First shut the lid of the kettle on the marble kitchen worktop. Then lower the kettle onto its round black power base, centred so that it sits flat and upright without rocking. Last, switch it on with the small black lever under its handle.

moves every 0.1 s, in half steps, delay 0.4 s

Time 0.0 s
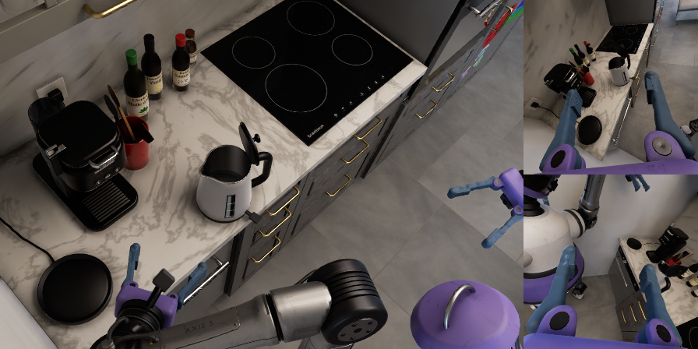C558 R625717361414533461458499591100e710765359 L485712335523543587597501474100e549678307

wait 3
L498504500498498499500
L496506501496498499500
L494508501494496499500
L494510501491496498500
L492512502489494498500
L490514502487492499500
L490514500485492497500
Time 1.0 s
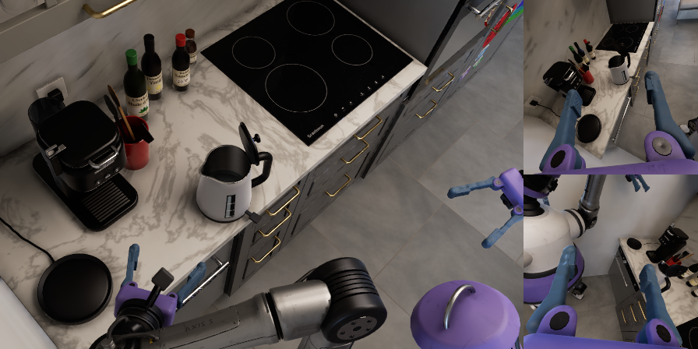C558 R625717361414533461458499591100e710765359 L484713335522545587597500475100e549678307

L490516500483492498500e497510530
L487518499483490498500e496512534
L485520499481488496500
L484522500479488497500
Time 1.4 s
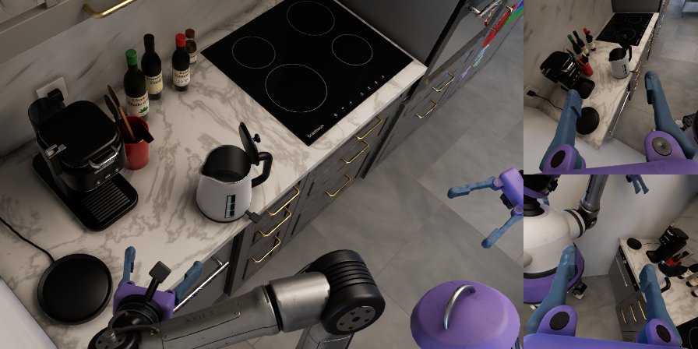C558 R625717361414533461458499591100e710765359 L482715335518552584598497480100e549679311

L483522498477486497500
L483524496475484498500
L483524496475484498500e497522542
L482524494473482500500e496524546
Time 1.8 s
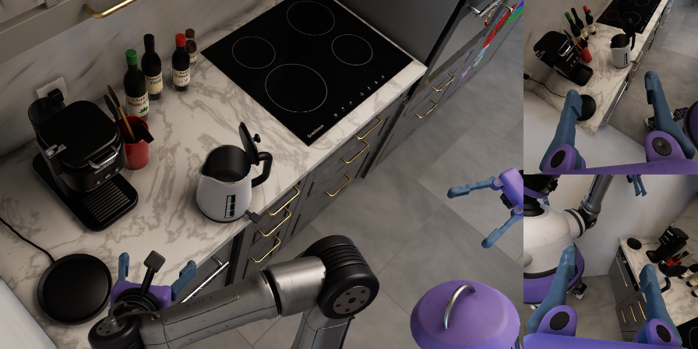C558 R625717361414533461458499591100e710765359 L479720335513563577599492489100e548681317

L481524490471480501500e498526546
L479522489469480501500e496528546
L478522487467478501500e494532546
L478520487467476501500e496534546
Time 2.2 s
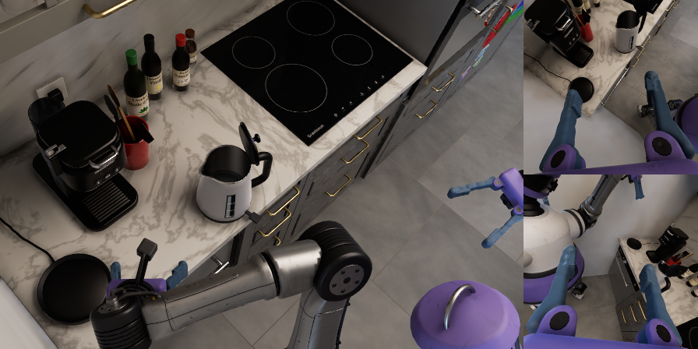C558 R625717361414533461458499591100e710765359 L475725334506576565599490502100e547685325

L480518484466476504500e497538548
L477514483464474506500e495542548
L479512482463474509500e495546548
L479508480463472509500e495552548
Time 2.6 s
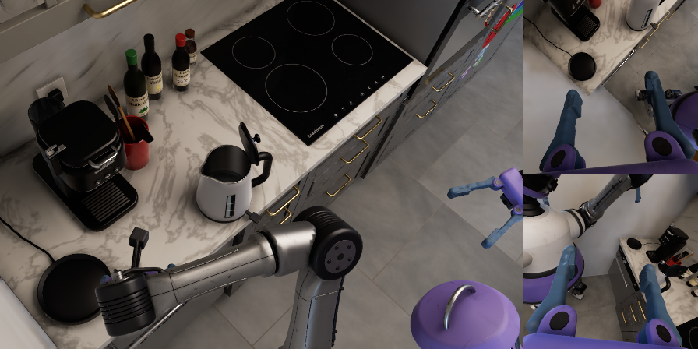C558 R625717361414533461458499591100e710765359 L471730332496589545598494521100e547691335

L479504482462472511500
L479500482460472515500
L481494482461472517500
L484490483459472520500
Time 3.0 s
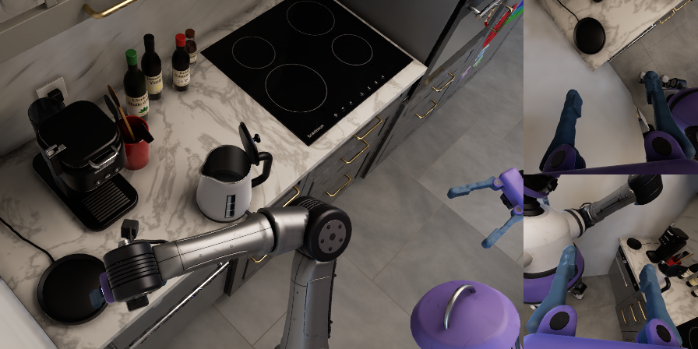C558 R625717361414533461458499591100e710765359 L466733328485597518591507540100e546700346

L485486487458472522500
L488480493456472525500
L489474496457474528500e492586537
L490468502456474533500
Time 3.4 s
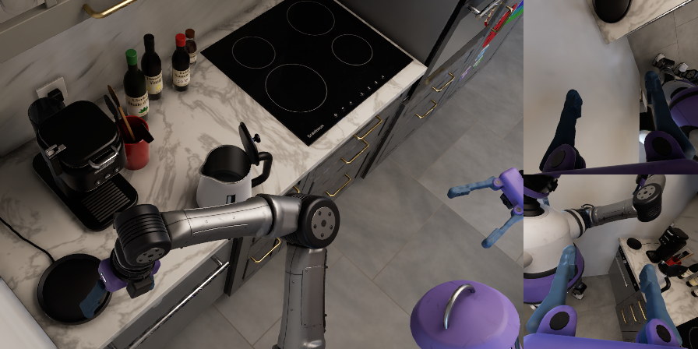C558 R625717361414533461458499591100e710765359 L462732324473595484579531553100e545712355

L493464504457474535500
L495458505458476541500
L499446504458474549500e475594514
L504428499461470561500e454598507
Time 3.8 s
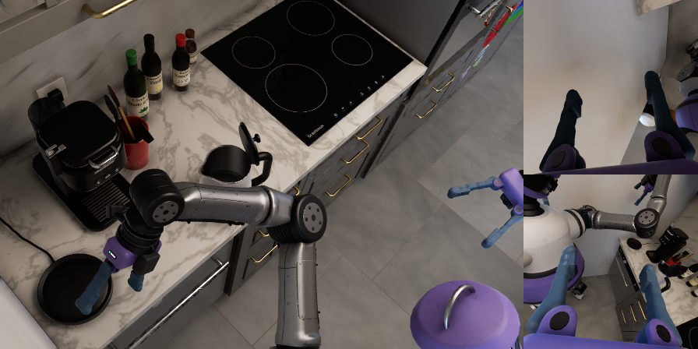C558 R625717361414533461458499591100e710765359 L459727322462577449558563552100e543729364

L511410487467468571500e431588496
L523398474473470576500e412576484
L536396471479474577500e406560475
L547398475481480576500e404542467
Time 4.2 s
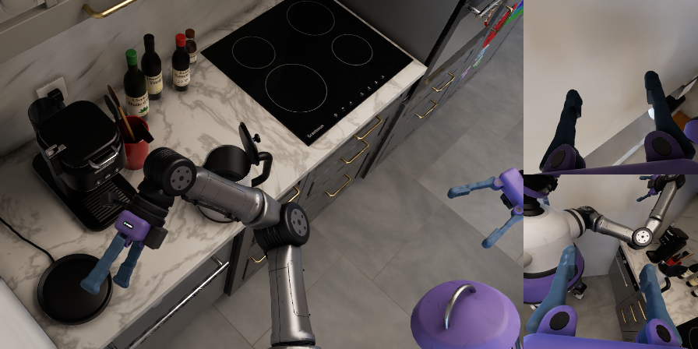C558 R625717361414533461458499591100e710765359 L459716323455542421521591536100e539749368

L558402482480484574500e406536460
L567408497476488573500e405526452
L577418513472490574500e405522444
L583430532468492573500e410518439
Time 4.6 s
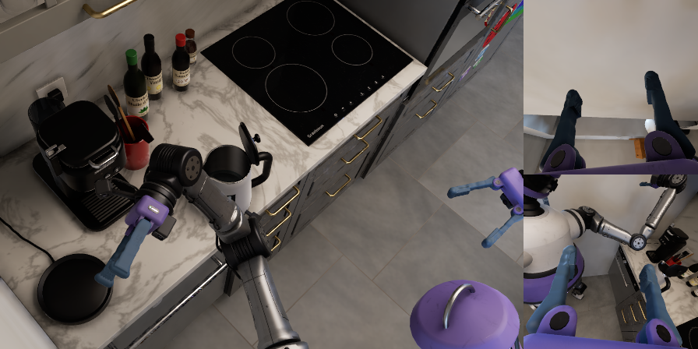C558 R625717361414533461458499591100e710765359 L465694319462501408461590517100e522765365

L586442552461496571500e412516430
L583458573453500571500e417512425
L576480589447508572500e421510418
L567502603437520574500e422510405
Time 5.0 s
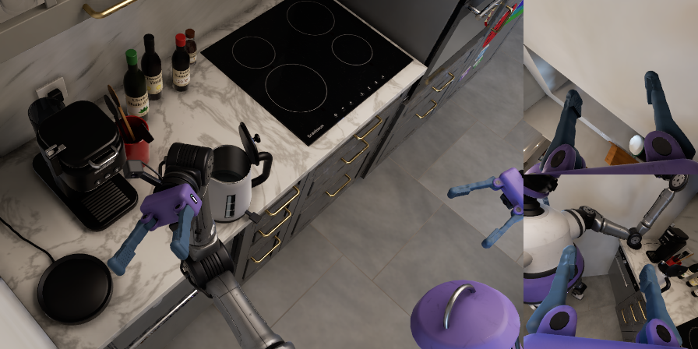C558 R625717361414533461458499591100e710765359 L480675320479466408417556498100e502771356

L552520609430536572500e433508405
L535532599431552563500e449510415
L523536579436562550500e462510427
L517536564439568539500e470506435
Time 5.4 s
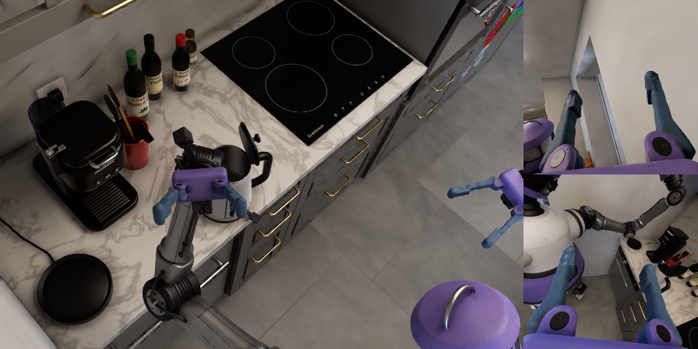C558 R625717361414533461458499591100e710765359 L498668337505431428400501492100e484774340

L518536558441572530500e479508447
L518536551444574523500e482506451
L522538548445576519500e486502456
L525542547444580513500e486498456
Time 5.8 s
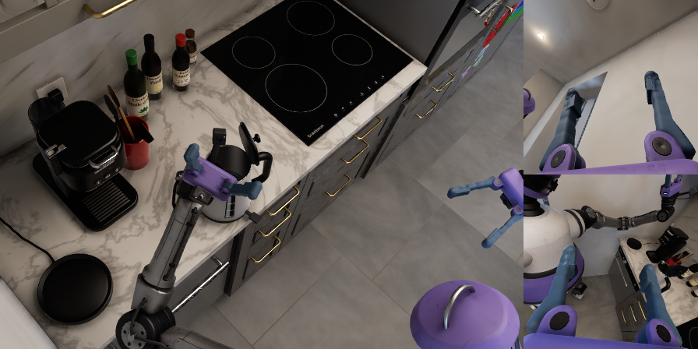C558 R625717361414533461458499591100e710765359 L506675358519409464416466541100e472776322

L529546547441580510500e486490456
L534550548440580506500e486488458
L542554548436578500500e490486465
L553558551428578498500e490480465
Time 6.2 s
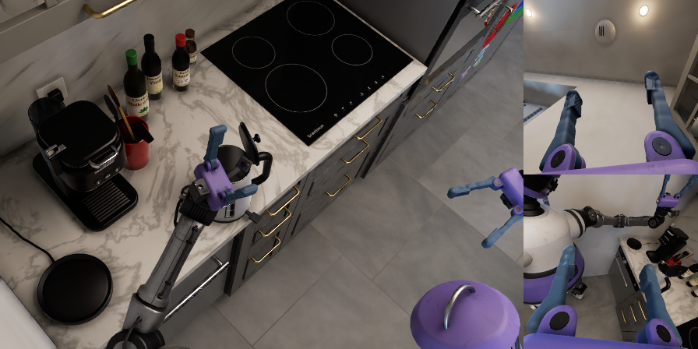C558 R625717361414533461458499591100e710765359 L510683369523403494460485591100e468777311

L571564557418572503500e488472466
L579558556423548512500e491462479
L571540547441514528500e493460489
L552522539463488544500
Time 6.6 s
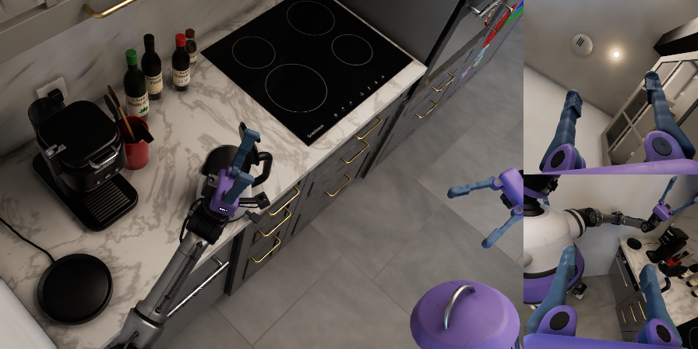C558 R625717361414533461458499591100e710765359 L519695380531408524520531593100e465775302

L532508530480472556500
L516500523492464561500
L500496518499460564500
L486494509499460566500
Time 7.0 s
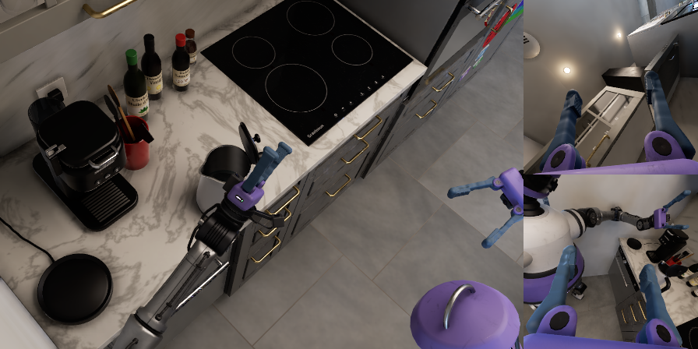C558 R625717361414533461458499591100e710765359 L534706391552434555533574558100e463769298

L475496506499462566500
L460496495499462564500e494470485
L447496484496462563500e498474484
L497496486501500498500
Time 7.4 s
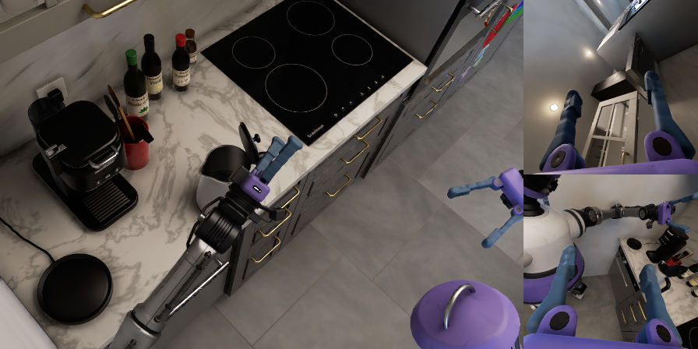C558 R625717361414533461458499591100e710765359 L537706396558464573481581555100e463764298

L494494485502500500500
L493496487
hold
hold
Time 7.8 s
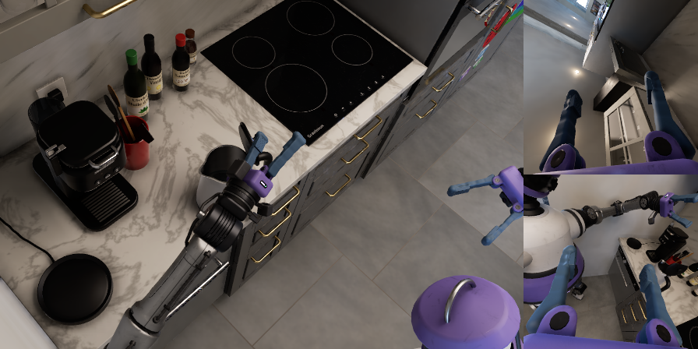C558 R625718363414533461458500591100e711765359 L534707398553481583450572548100e463760297

L495496489
L499496494
L504498501
L509502514
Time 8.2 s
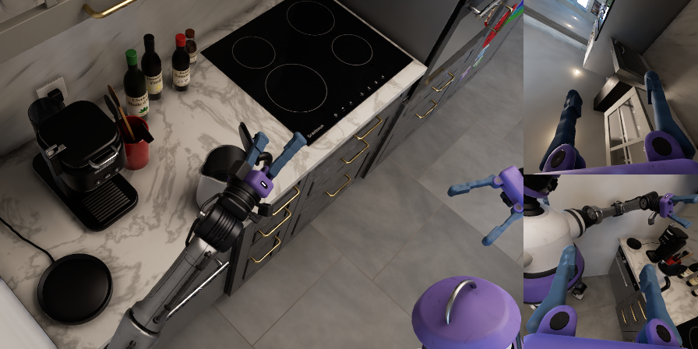C558 R626718363414533461458500591100e710765359 L534707398553481583450572548100e463760297

L511500514
hold
hold
hold
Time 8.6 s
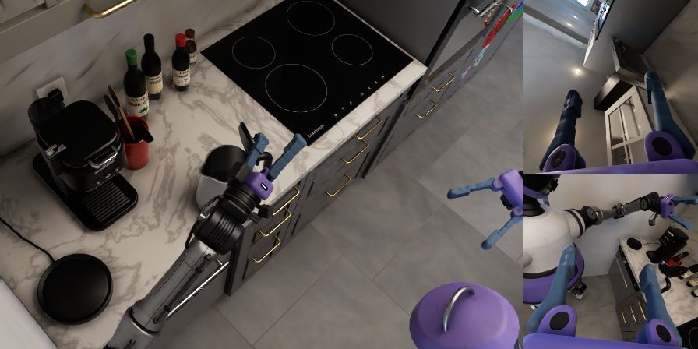C558 R624717361414534461458499591100e710765359 L535707397553480583450572549100e463763301

L506512507495494497500
L511520510492488494493
L513530511491482488500
L513540513488478482489
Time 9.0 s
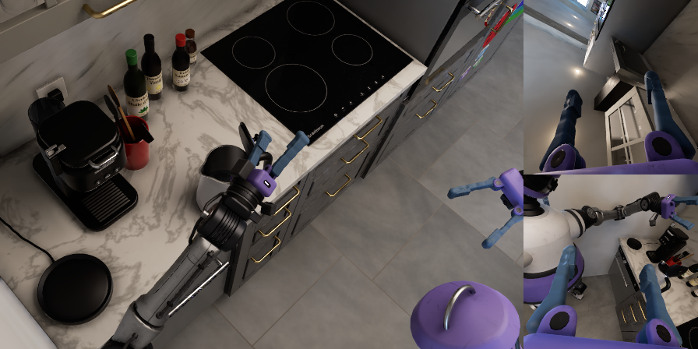C558 R625717361414534461458499591100e710765359 L536706398553480583450572549100e464765304

L514544517485474481500
L514544517485472481495
L516544517485472481500e541538569
L516546517483472481495
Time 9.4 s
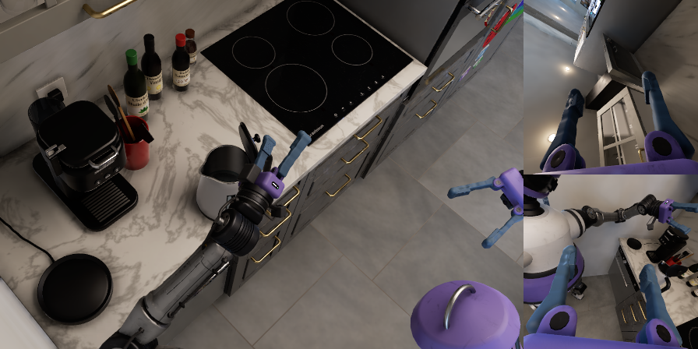C558 R625717361414533461458499591100e710765359 L538712400543483589451578539089e465768308

L516546515483472481500
L518546516483472481496
L518546516486472483500
L518548514486472483495
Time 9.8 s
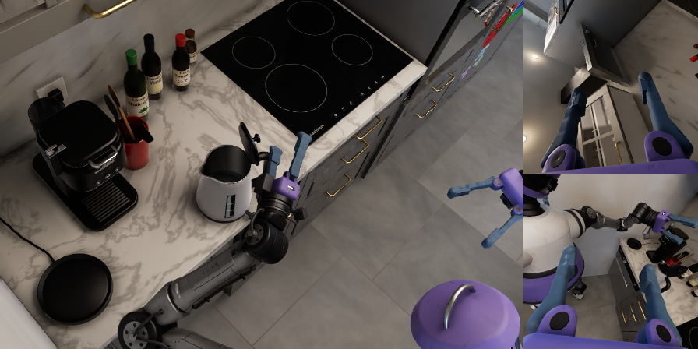C558 R625717361414533461458499591100e710765359 L541722404521489597457588520080e473779322

L516548515483472481500
L516548515483472481495e559508552
L518548514483472481500
L518546514483472481496
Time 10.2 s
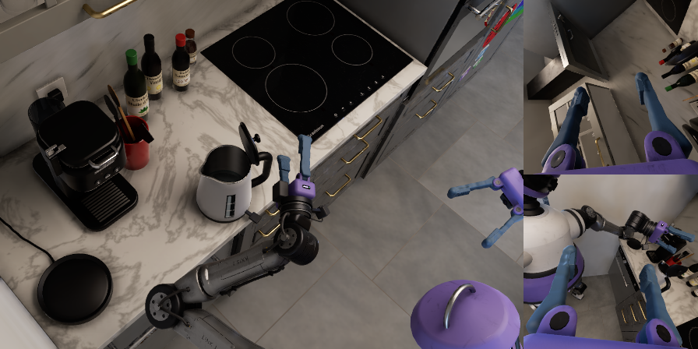C558 R625717361414533461458499591100e710765359 L545732408500499600467595501071e485785337

L518548514483472481500
L517546512486474483495
L515538511488478484500
L512530507489482488500
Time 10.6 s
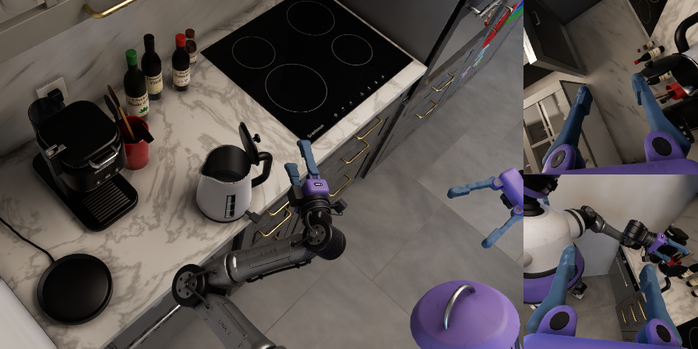C558 R625717361414533461458499591100e710765359 L549742411480512597483597484061e498788348

L516520507492488492500e568536511
L512526509491486490495e620582497
L511540512488478484500e641584488
L513548511486472483496e634558483
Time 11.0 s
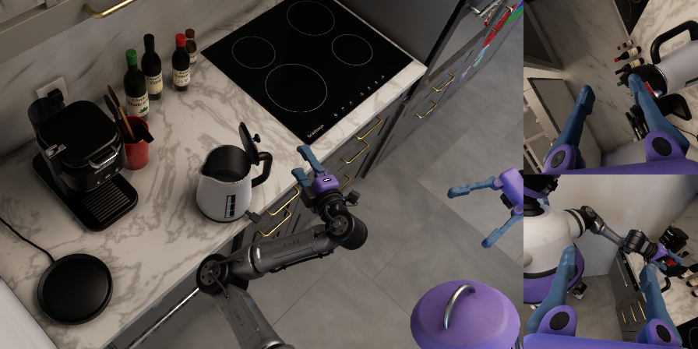C558 R625717361414533461458499591100e710765359 L552751413465525590499596473056e511790355

L515548511486472483500e617534483
L517542510486476485500e592520483
L514532509489482488500e565508487
L509520504494488493500e539502493
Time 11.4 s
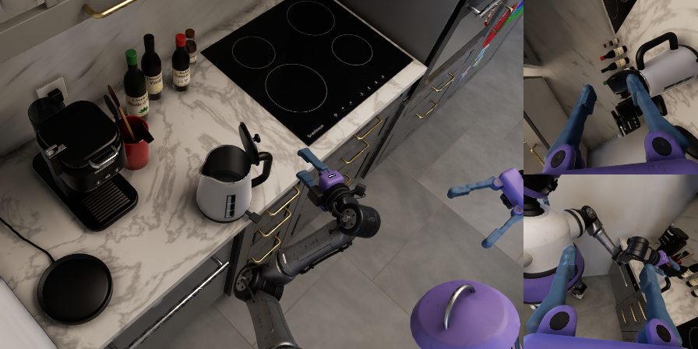C558 R625717361414533461458499591100e710765359 L555759415456537582514593465047e534803355

L502510501e518502496
L500502500500498500497
hold
hold
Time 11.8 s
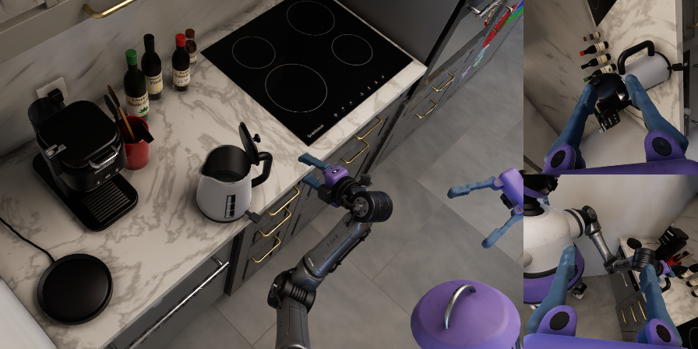C558 R625717361414533461458499591100e710765359 L558767417448549570529587460047e554808351

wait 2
L487504513e507504496
L471506527e511508493
L458512539
L447512547
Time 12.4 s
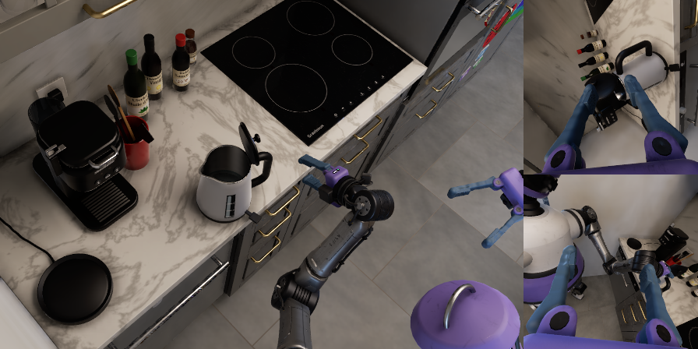C558 R625717361414533461458499591100e710765359 L559768417447550569530587460044e557808351

L440514551
L440512549
L441510538
L443506521502500501500
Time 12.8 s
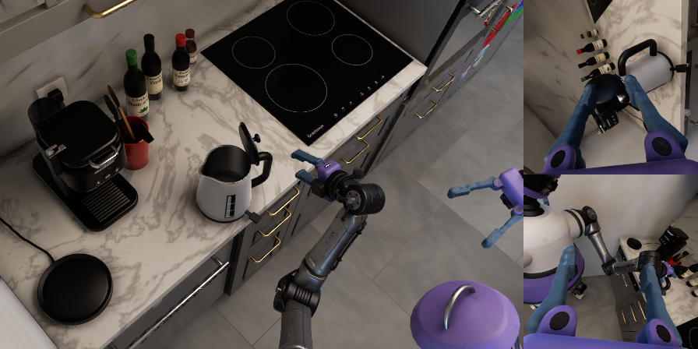C558 R625717361414533461458499591100e710765359 L553769423447550569530587460044e557809350

L451502501505500503500e465510492
L460500489505500503500
L466500485505500503500
L473502488505500503500
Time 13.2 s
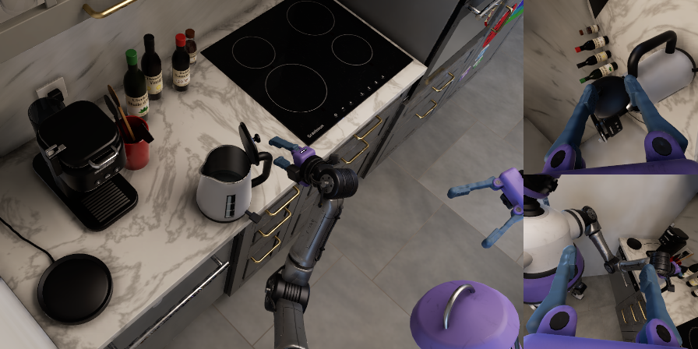C558 R625717361414533461458499591100e710765359 L540772433447550569530587460044e551809351

L491506496508498506500
L511514504511498510500
L529524508518500514500
L535532510523500519500
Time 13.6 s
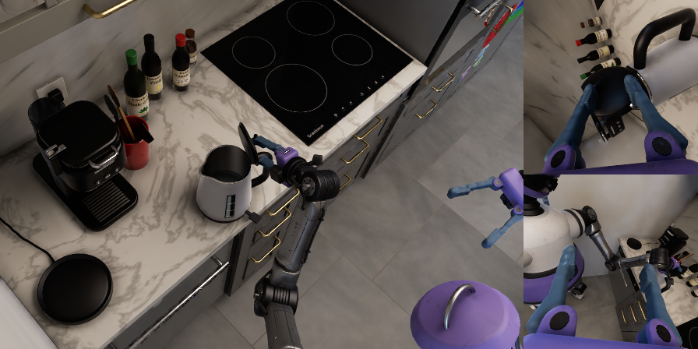C558 R625717361414533461458499591100e710765359 L531772432446547570529588463044e545811349

L531540511525500521500
L523546509527500518500e475538453
L512554507525502519500
L503556505523502517500
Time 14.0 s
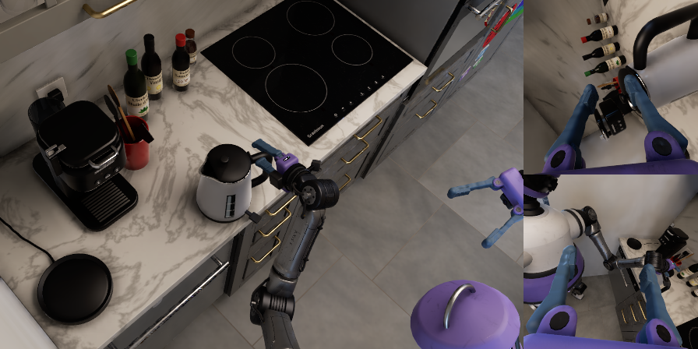C558 R625717361414533461458499591100e710765359 L532775432443536574522593471044e543817344

L501546504518500514500
L499532502512500509500
L498518500
L500506500502500501500
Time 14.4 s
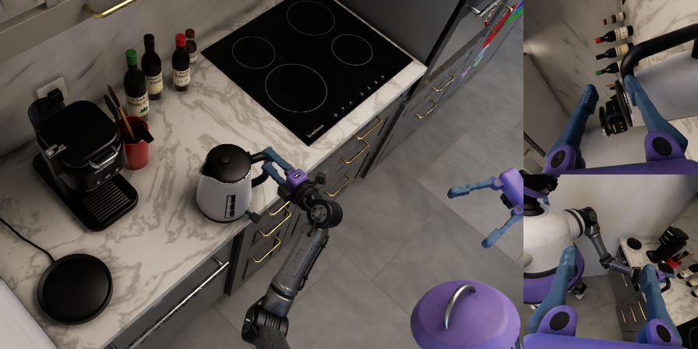C558 R625717361414533461458499591100e710765359 L537785434439513578508599490044e539825334

hold
hold
L489498513
L477498526
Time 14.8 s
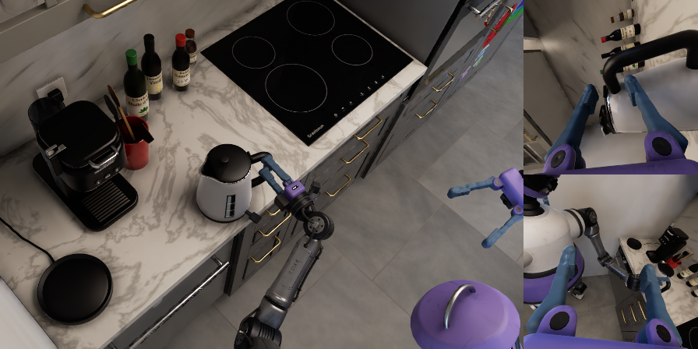C558 R625717361414533461458499591100e710765359 L537793435439500579501600500044e536828328

L472498531
L475500533
L478500530e486486518
L483498523
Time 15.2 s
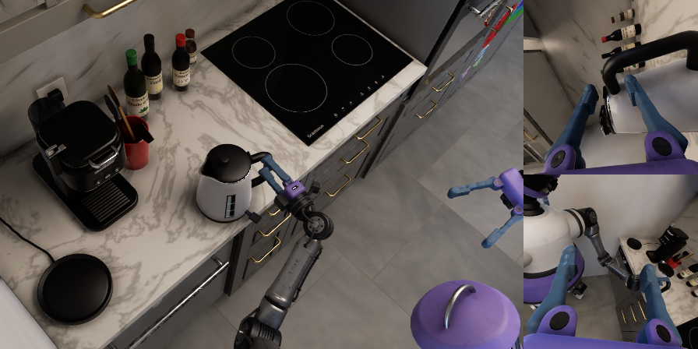C558 R625717361414533461458499591100e710765359 L536793436439500579500600500044e535828329

L489500513
hold
hold
L502500500500500500460
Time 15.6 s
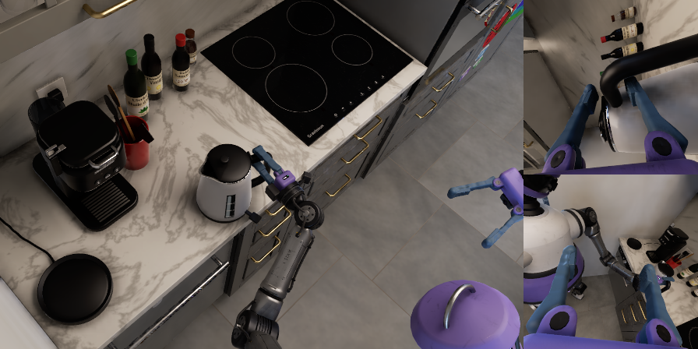C558 R625717361414533461458499591100e710765359 L531793443439500579500600500044e533825333

L500500500500500500460
L500500500500500500460
hold
hold
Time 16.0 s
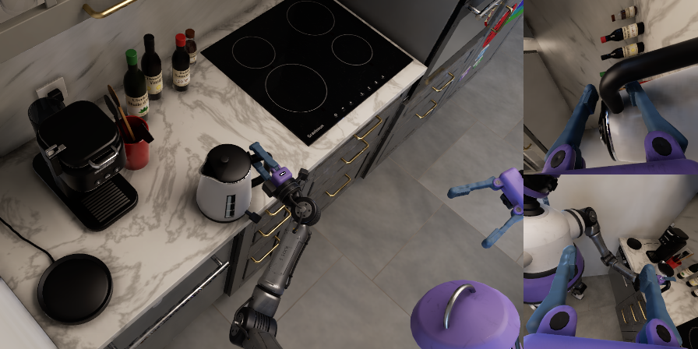C558 R625717361414533461458499591100e710765359 L529793444439500579500600500044e532824334

hold
hold
hold
hold
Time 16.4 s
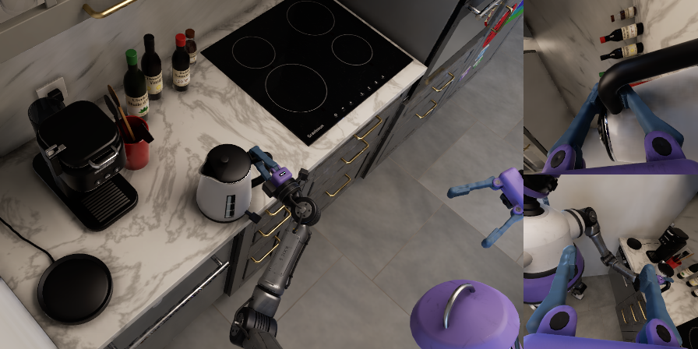C558 R625717361414533461458499591100e710765359 L529793444439500579501600500014e533824334

hold
L500492498
hold
hold
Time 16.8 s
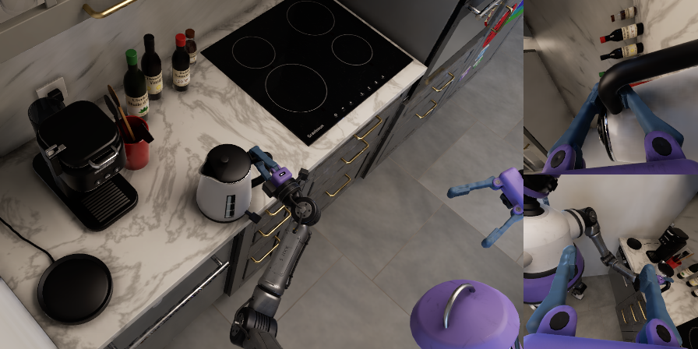C558 R625717361414533461458499591100e710765359 L529793444439500579501600501014e533824334

hold
L501472498497500507500
L501454498496500511500
L502440500496502511500
L501446498
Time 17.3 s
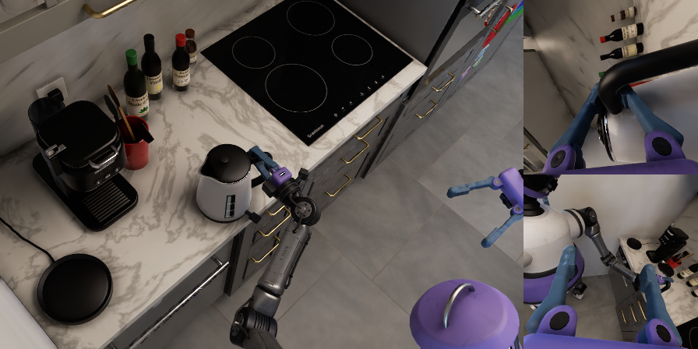C558 R625717362414533461458499591100e710765359 L529793444439501579502600501014e533824334

L501462498498500509500
L502484500498500509500
L502494500
L501494498497500507500
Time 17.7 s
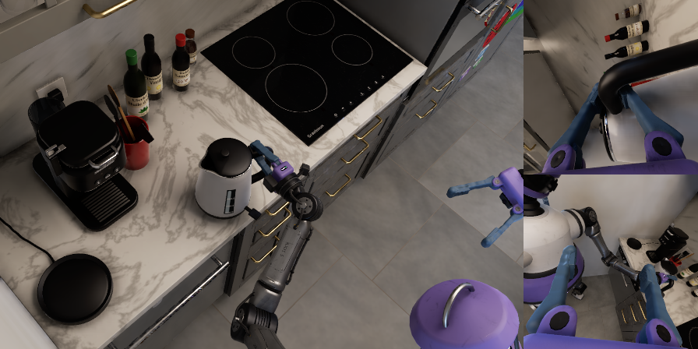C558 R625717362414533461458499591100e710765359 L529785444439500579500600499014e533823336

L499492494
L485492487496496509500e485500497
L464492476496490507500e477502491
L438492461497484507500e472506484
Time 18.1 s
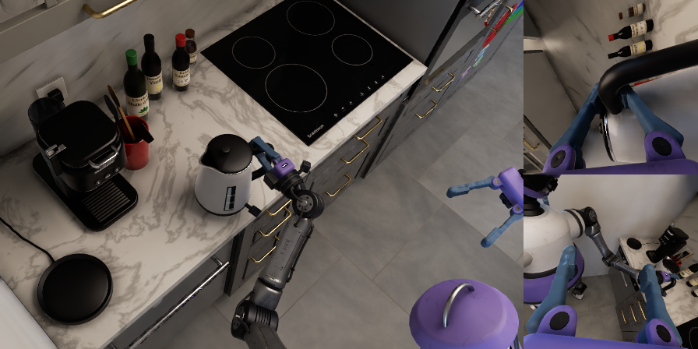C558 R625717362414533461458499591100e710765359 L529783445439500579499600500014e533822337

L418492449497480507500e466510477
L409492443497476507500e461508474
L407492444499476504500e464506476
L407492444499476504500e464504476
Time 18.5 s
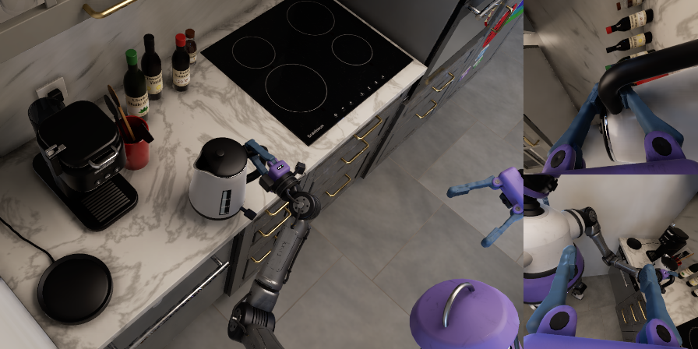C558 R625717362414533461458499591100e710765359 L524782441435500576498600498014e531822336

L406494442497474505500e464502476
L406492442497474505500e464500476
L408492441499476504500e464500478
L408492441497476505500e464498478
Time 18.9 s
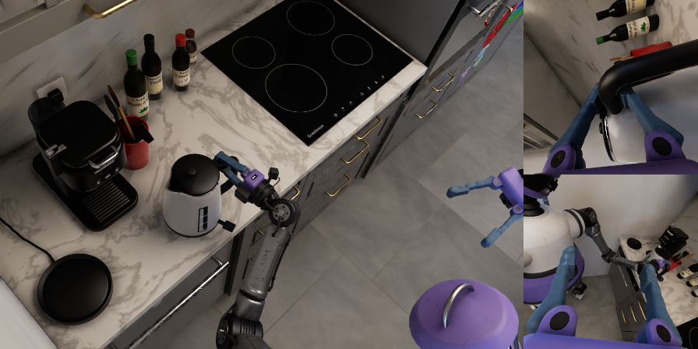C558 R625717362414533461458499591100e710765359 L503782429423499564499600500014e524824331

L408492441497474503500e464496480
L408492441497474503500e465492482
L411494443497476503500e464494480
L413492442495480503500e464494476
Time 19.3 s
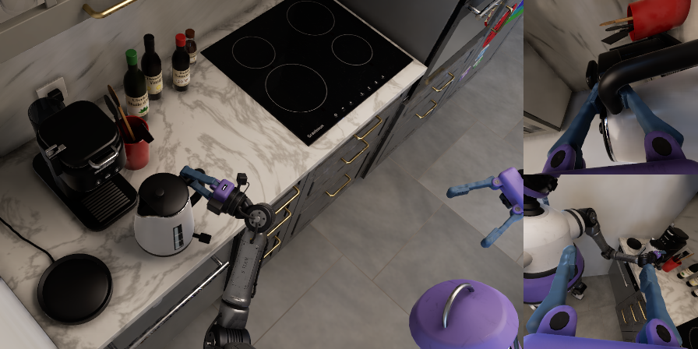C558 R624717362414533461458499591100e710765359 L482782417413499548499600501014e517825325

L415494444495486503500e462492470
L420494447495490503500e463492464
L425494450e462492462
L429494451e464492459
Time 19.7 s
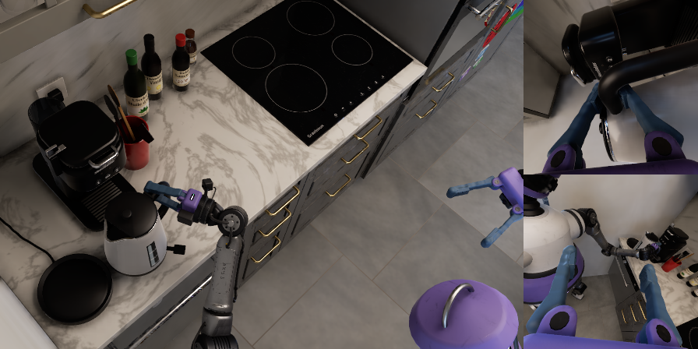C558 R624717362414533461458499591100e710765359 L462782405405499532499600502014e510825320

L431494452e465490457
L436496455e470488460
L441496458e473490465
L453494466e477490472
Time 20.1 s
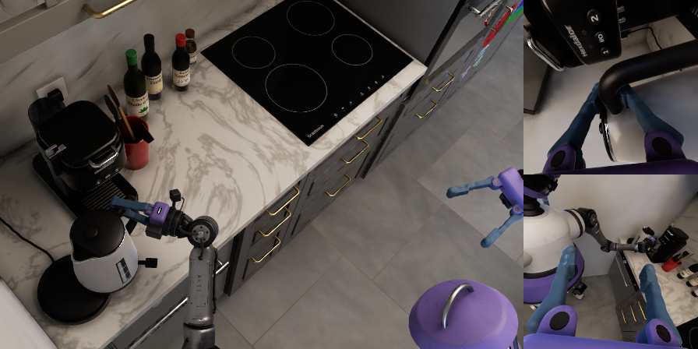C558 R624717362414533461458499591100e710765359 L443782393404499527499600502014e502824311

L465494475e481490480
L482492486e488492491
Le493494497
hold
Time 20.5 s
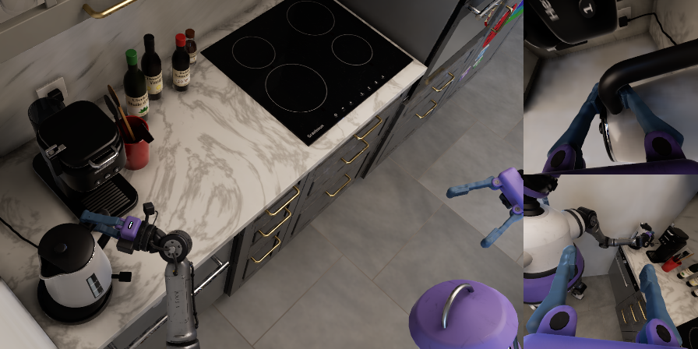C558 R624717361414534461458499591100e710765359 L429783384404499527499600502014e496823302

L504492499
L503494497492500502500
L505502497
L508510498
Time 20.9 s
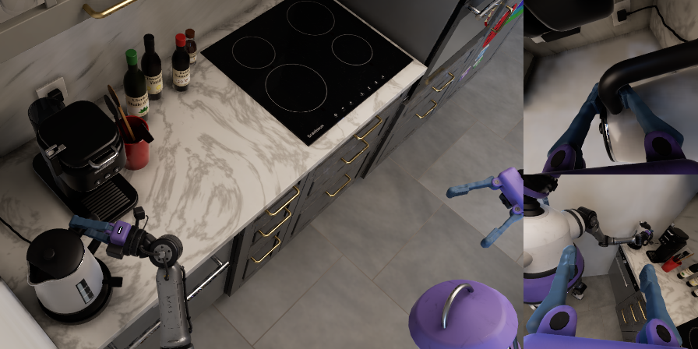C558 R624717361414534461458499591100e710765359 L425783382403499526499600502014e494822299

L506514499e504504493
L504512499494498501500e501502496
L503510497e499500496
L504510499494500501500e501502494
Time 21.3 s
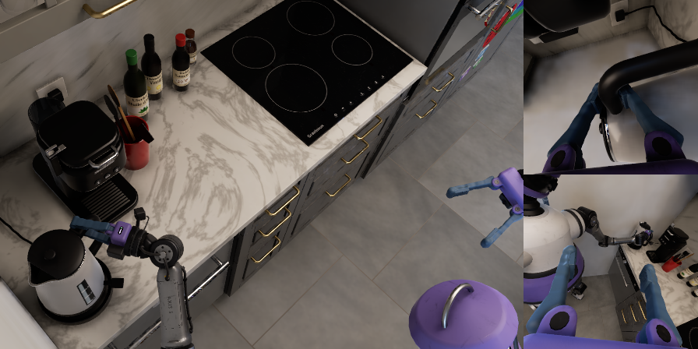C558 R624717361414534461458499591100e710765359 L426784382403500526500600501014e495822299

L502510500e500502492
L501510498496500501500e501502494
L501510498e501502494
Le501502494
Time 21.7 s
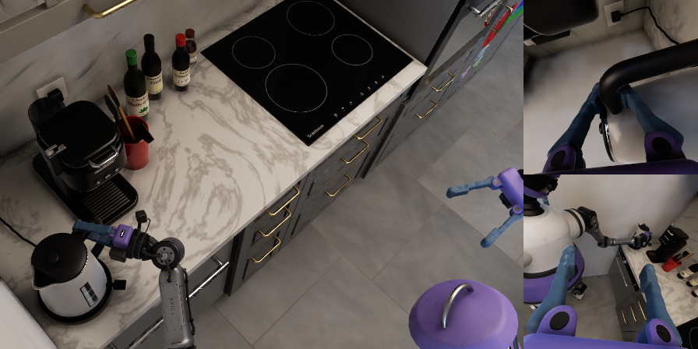C558 R624717361414534461458499591100e710765359 L426788382403500525501600501014e496824298

hold
hold
L502510500501500498530
L502508500
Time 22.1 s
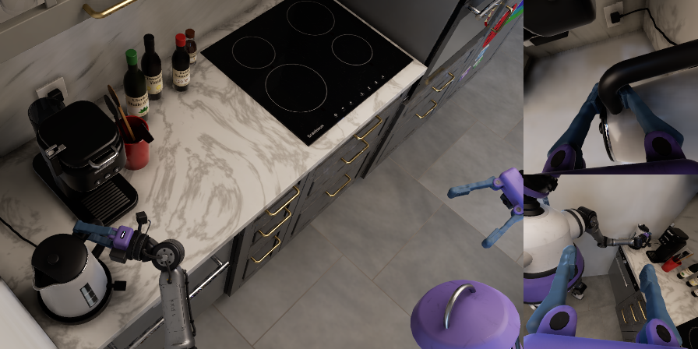C558 R625717361414533461458499591100e710765359 L426789382403500526501600501014e497824297

L502504500
L502502500e493496496
L500502500
hold
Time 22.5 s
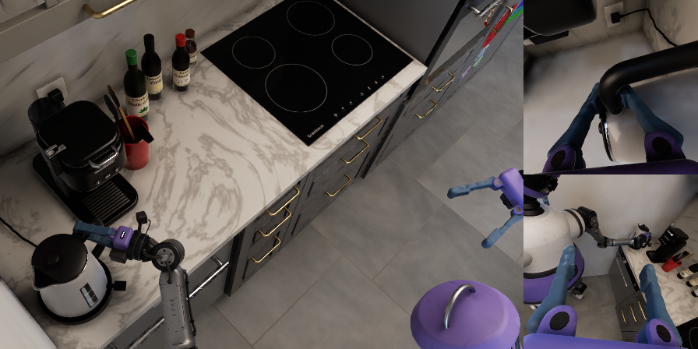C558 R625717361414533461458499591100e710765359 L426789382403500526501600503014e497824298

hold
hold
hold
hold
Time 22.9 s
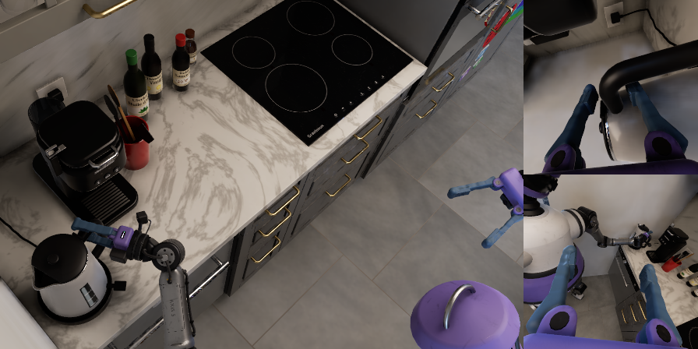C558 R625717361414533461458499591100e710765359 L426789382403501526501600502044e496824297

hold
hold
L500504500
hold
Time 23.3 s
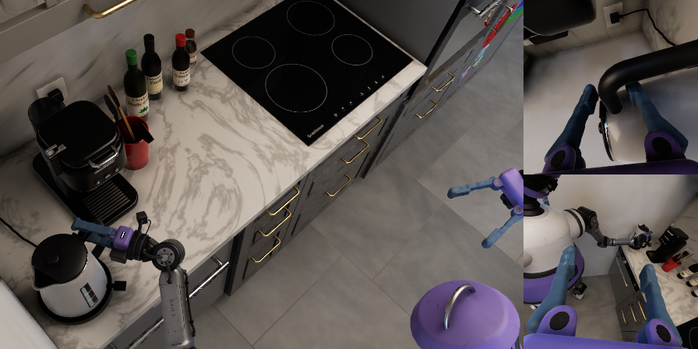C558 R625717361414533461458499591100e710765359 L426789382403501526501600502044e496824297

hold
hold
L514500497
L531500493
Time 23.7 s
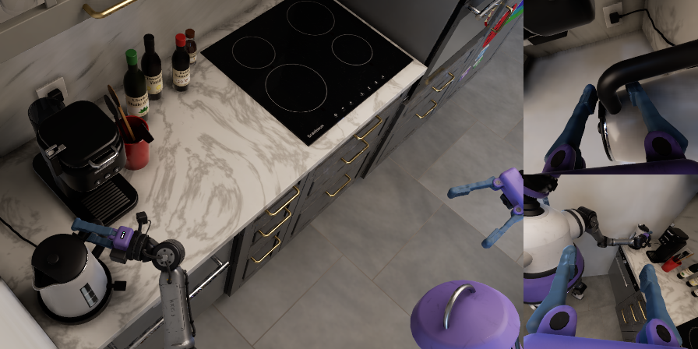C558 R625717361414533461458499591100e710765359 L426790382403501526502600502044e496824297

L545500490
L552500486e518512488
L544500488e514510489
L531500493e511508495
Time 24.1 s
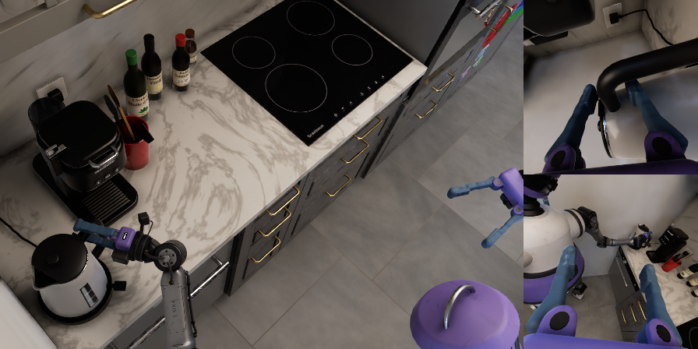C558 R625717361414533461458499591100e710765359 L428790381403501526502600502044e497824297

L516500496
hold
L500500500
hold
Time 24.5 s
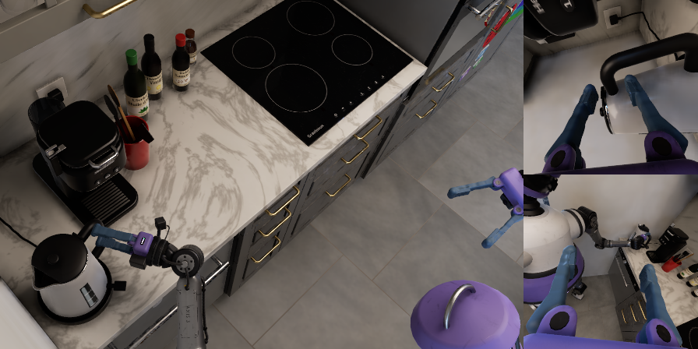C558 R625717361414533461458499591100e710765359 L438790379403501526502600502044e501827294

L500502500500500500497
L503508495501498494500
L506516488501498487491
L510526483501498479500
L513536478501496471491
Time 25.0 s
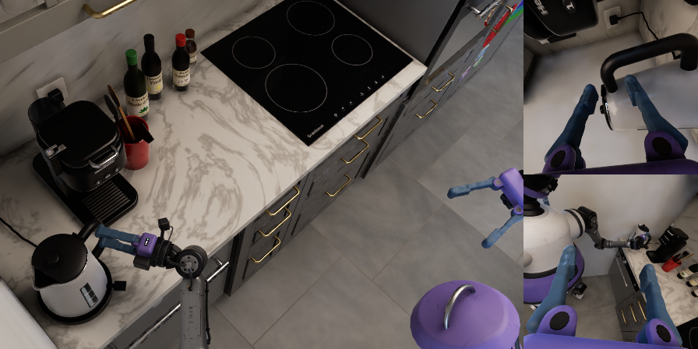C558 R625717361414533461458499591100e710765359 L440790378403501526502600502044e502828294

L515540476502496467500e522510505
L516540474504496466492e519510504
L516542472502496467500e522510507
L516542474502496465492e525510511
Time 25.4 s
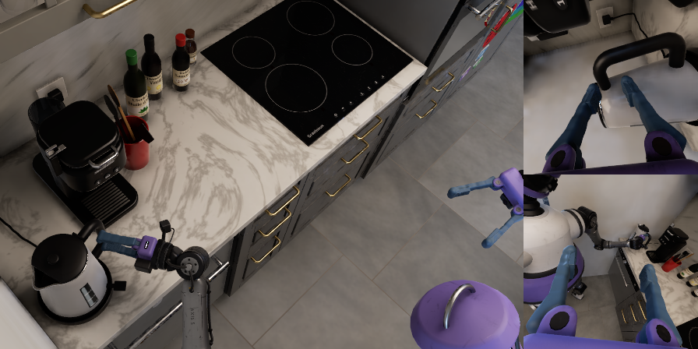C558 R625717361414533461458499591100e710765359 L441793376404510525511599503034e504829294

L517540476502494465500e523508511
L517542476502494467493e523508511
L515550476503496469500e524510505
L509556477503496470500e522510497
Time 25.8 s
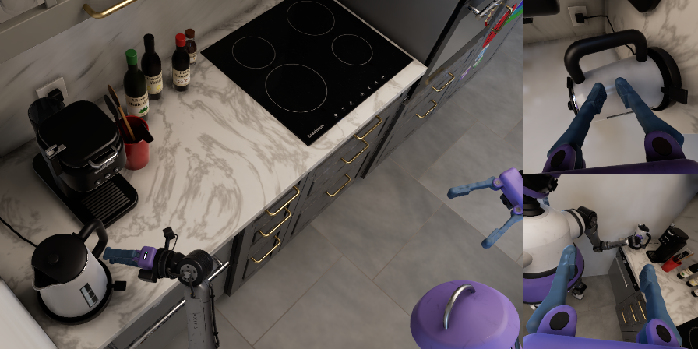C558 R625717361414533461458499591100e710765359 L444802370408533522535593505016e509832295

L497558486502498481500
L486556495
L489546498
L496530499
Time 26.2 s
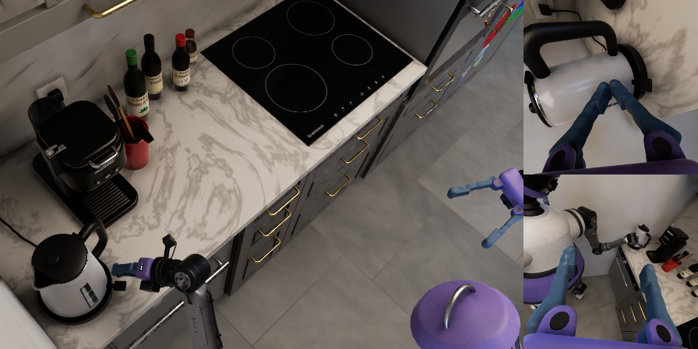C558 R625717361414533461458499591100e710765359 L448812365419555521557581509000e515834297

L500522500
L500518500
L500512500
Le495498497
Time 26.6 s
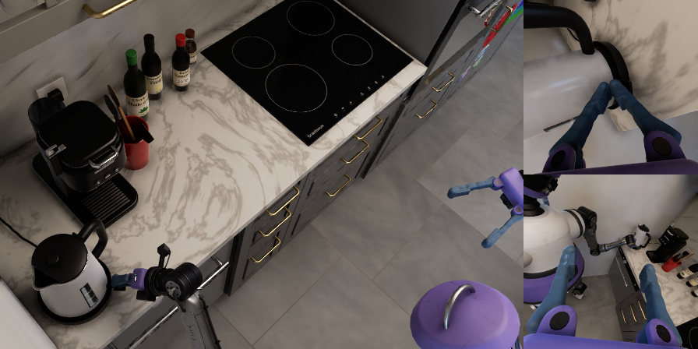C558 R625717361414533461458499591100e710765359 L447824363424561520564576510000e519836293

hold
hold
L500486500
L502466500500500498515e483494516
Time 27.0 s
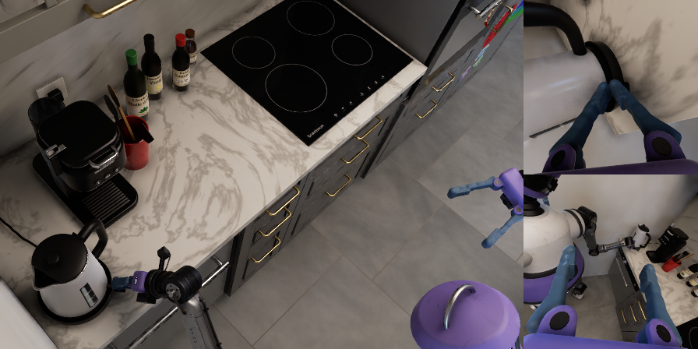C558 R625717361414533461458499591100e710765359 L446827363423561520564576510000e521837292

L512444499e479490523
L528432498500500500540e484490528
L550432493500500500540e492492529
L566438491500500500540e505496532
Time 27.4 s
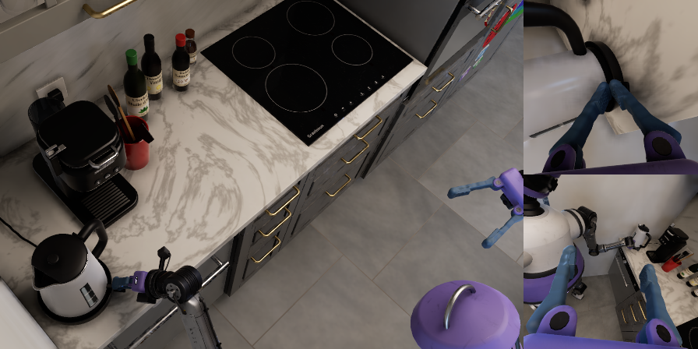C558 R625717361414533461458499591100e710765359 L447827363424561520564576510000e520836292

L570444492498498500538e534502550
L566450493498498500538e559504566
L552460494e559502560
L534474496e545498545
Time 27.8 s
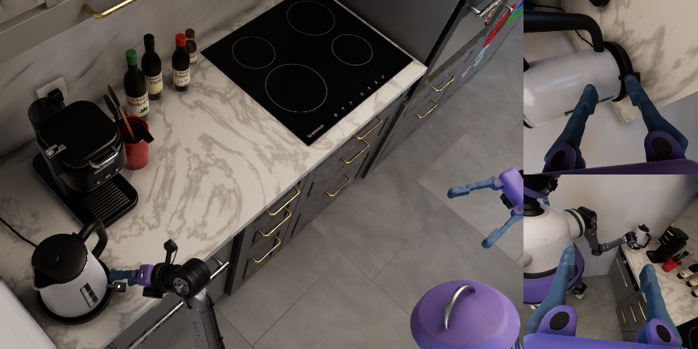C558 R625717361414533461458499591100e710765359 L453813362424562521564576510047e517835297

L516488498e526498525
L506496499
L500500500500500500500
hold
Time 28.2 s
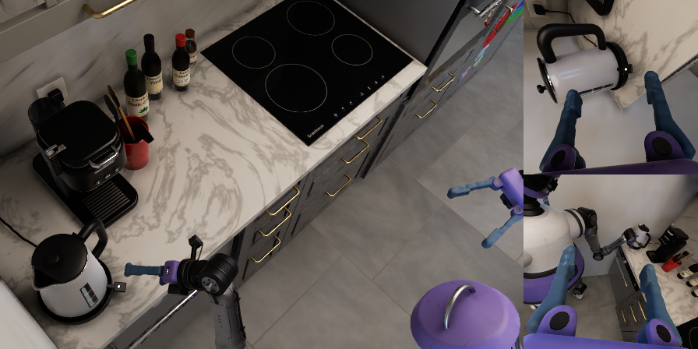C558 R625717361414533461458499591100e710765359 L467802360424561520564576510100e527835309

hold
hold
hold
hold
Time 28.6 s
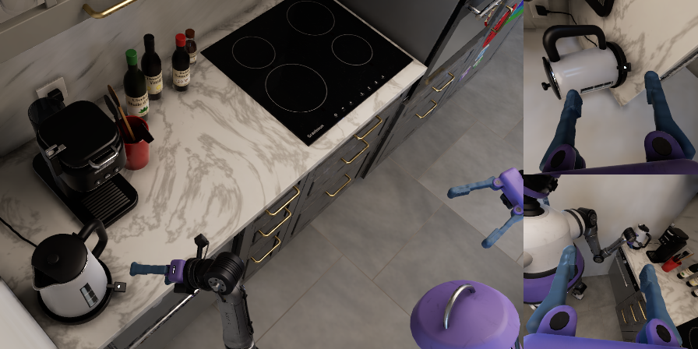C558 R625717361414533461458499591100e710765359 L469800360424561520564576510100e530835312

hold
hold
hold
hold
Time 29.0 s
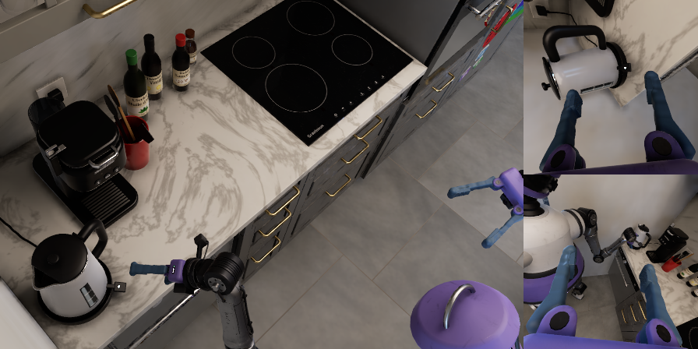C558 R625717361414533461458499591100e710765359 L469800360424561520564576510100e530835312

hold
hold
hold
hold
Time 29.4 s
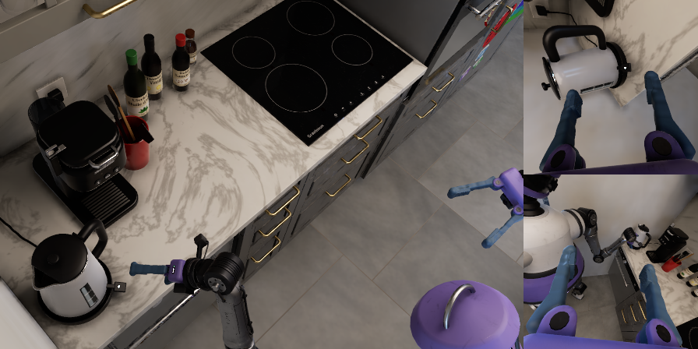C558 R625717361414533461458499591100e710765359 L469800360424561520564576510100e530835312

done
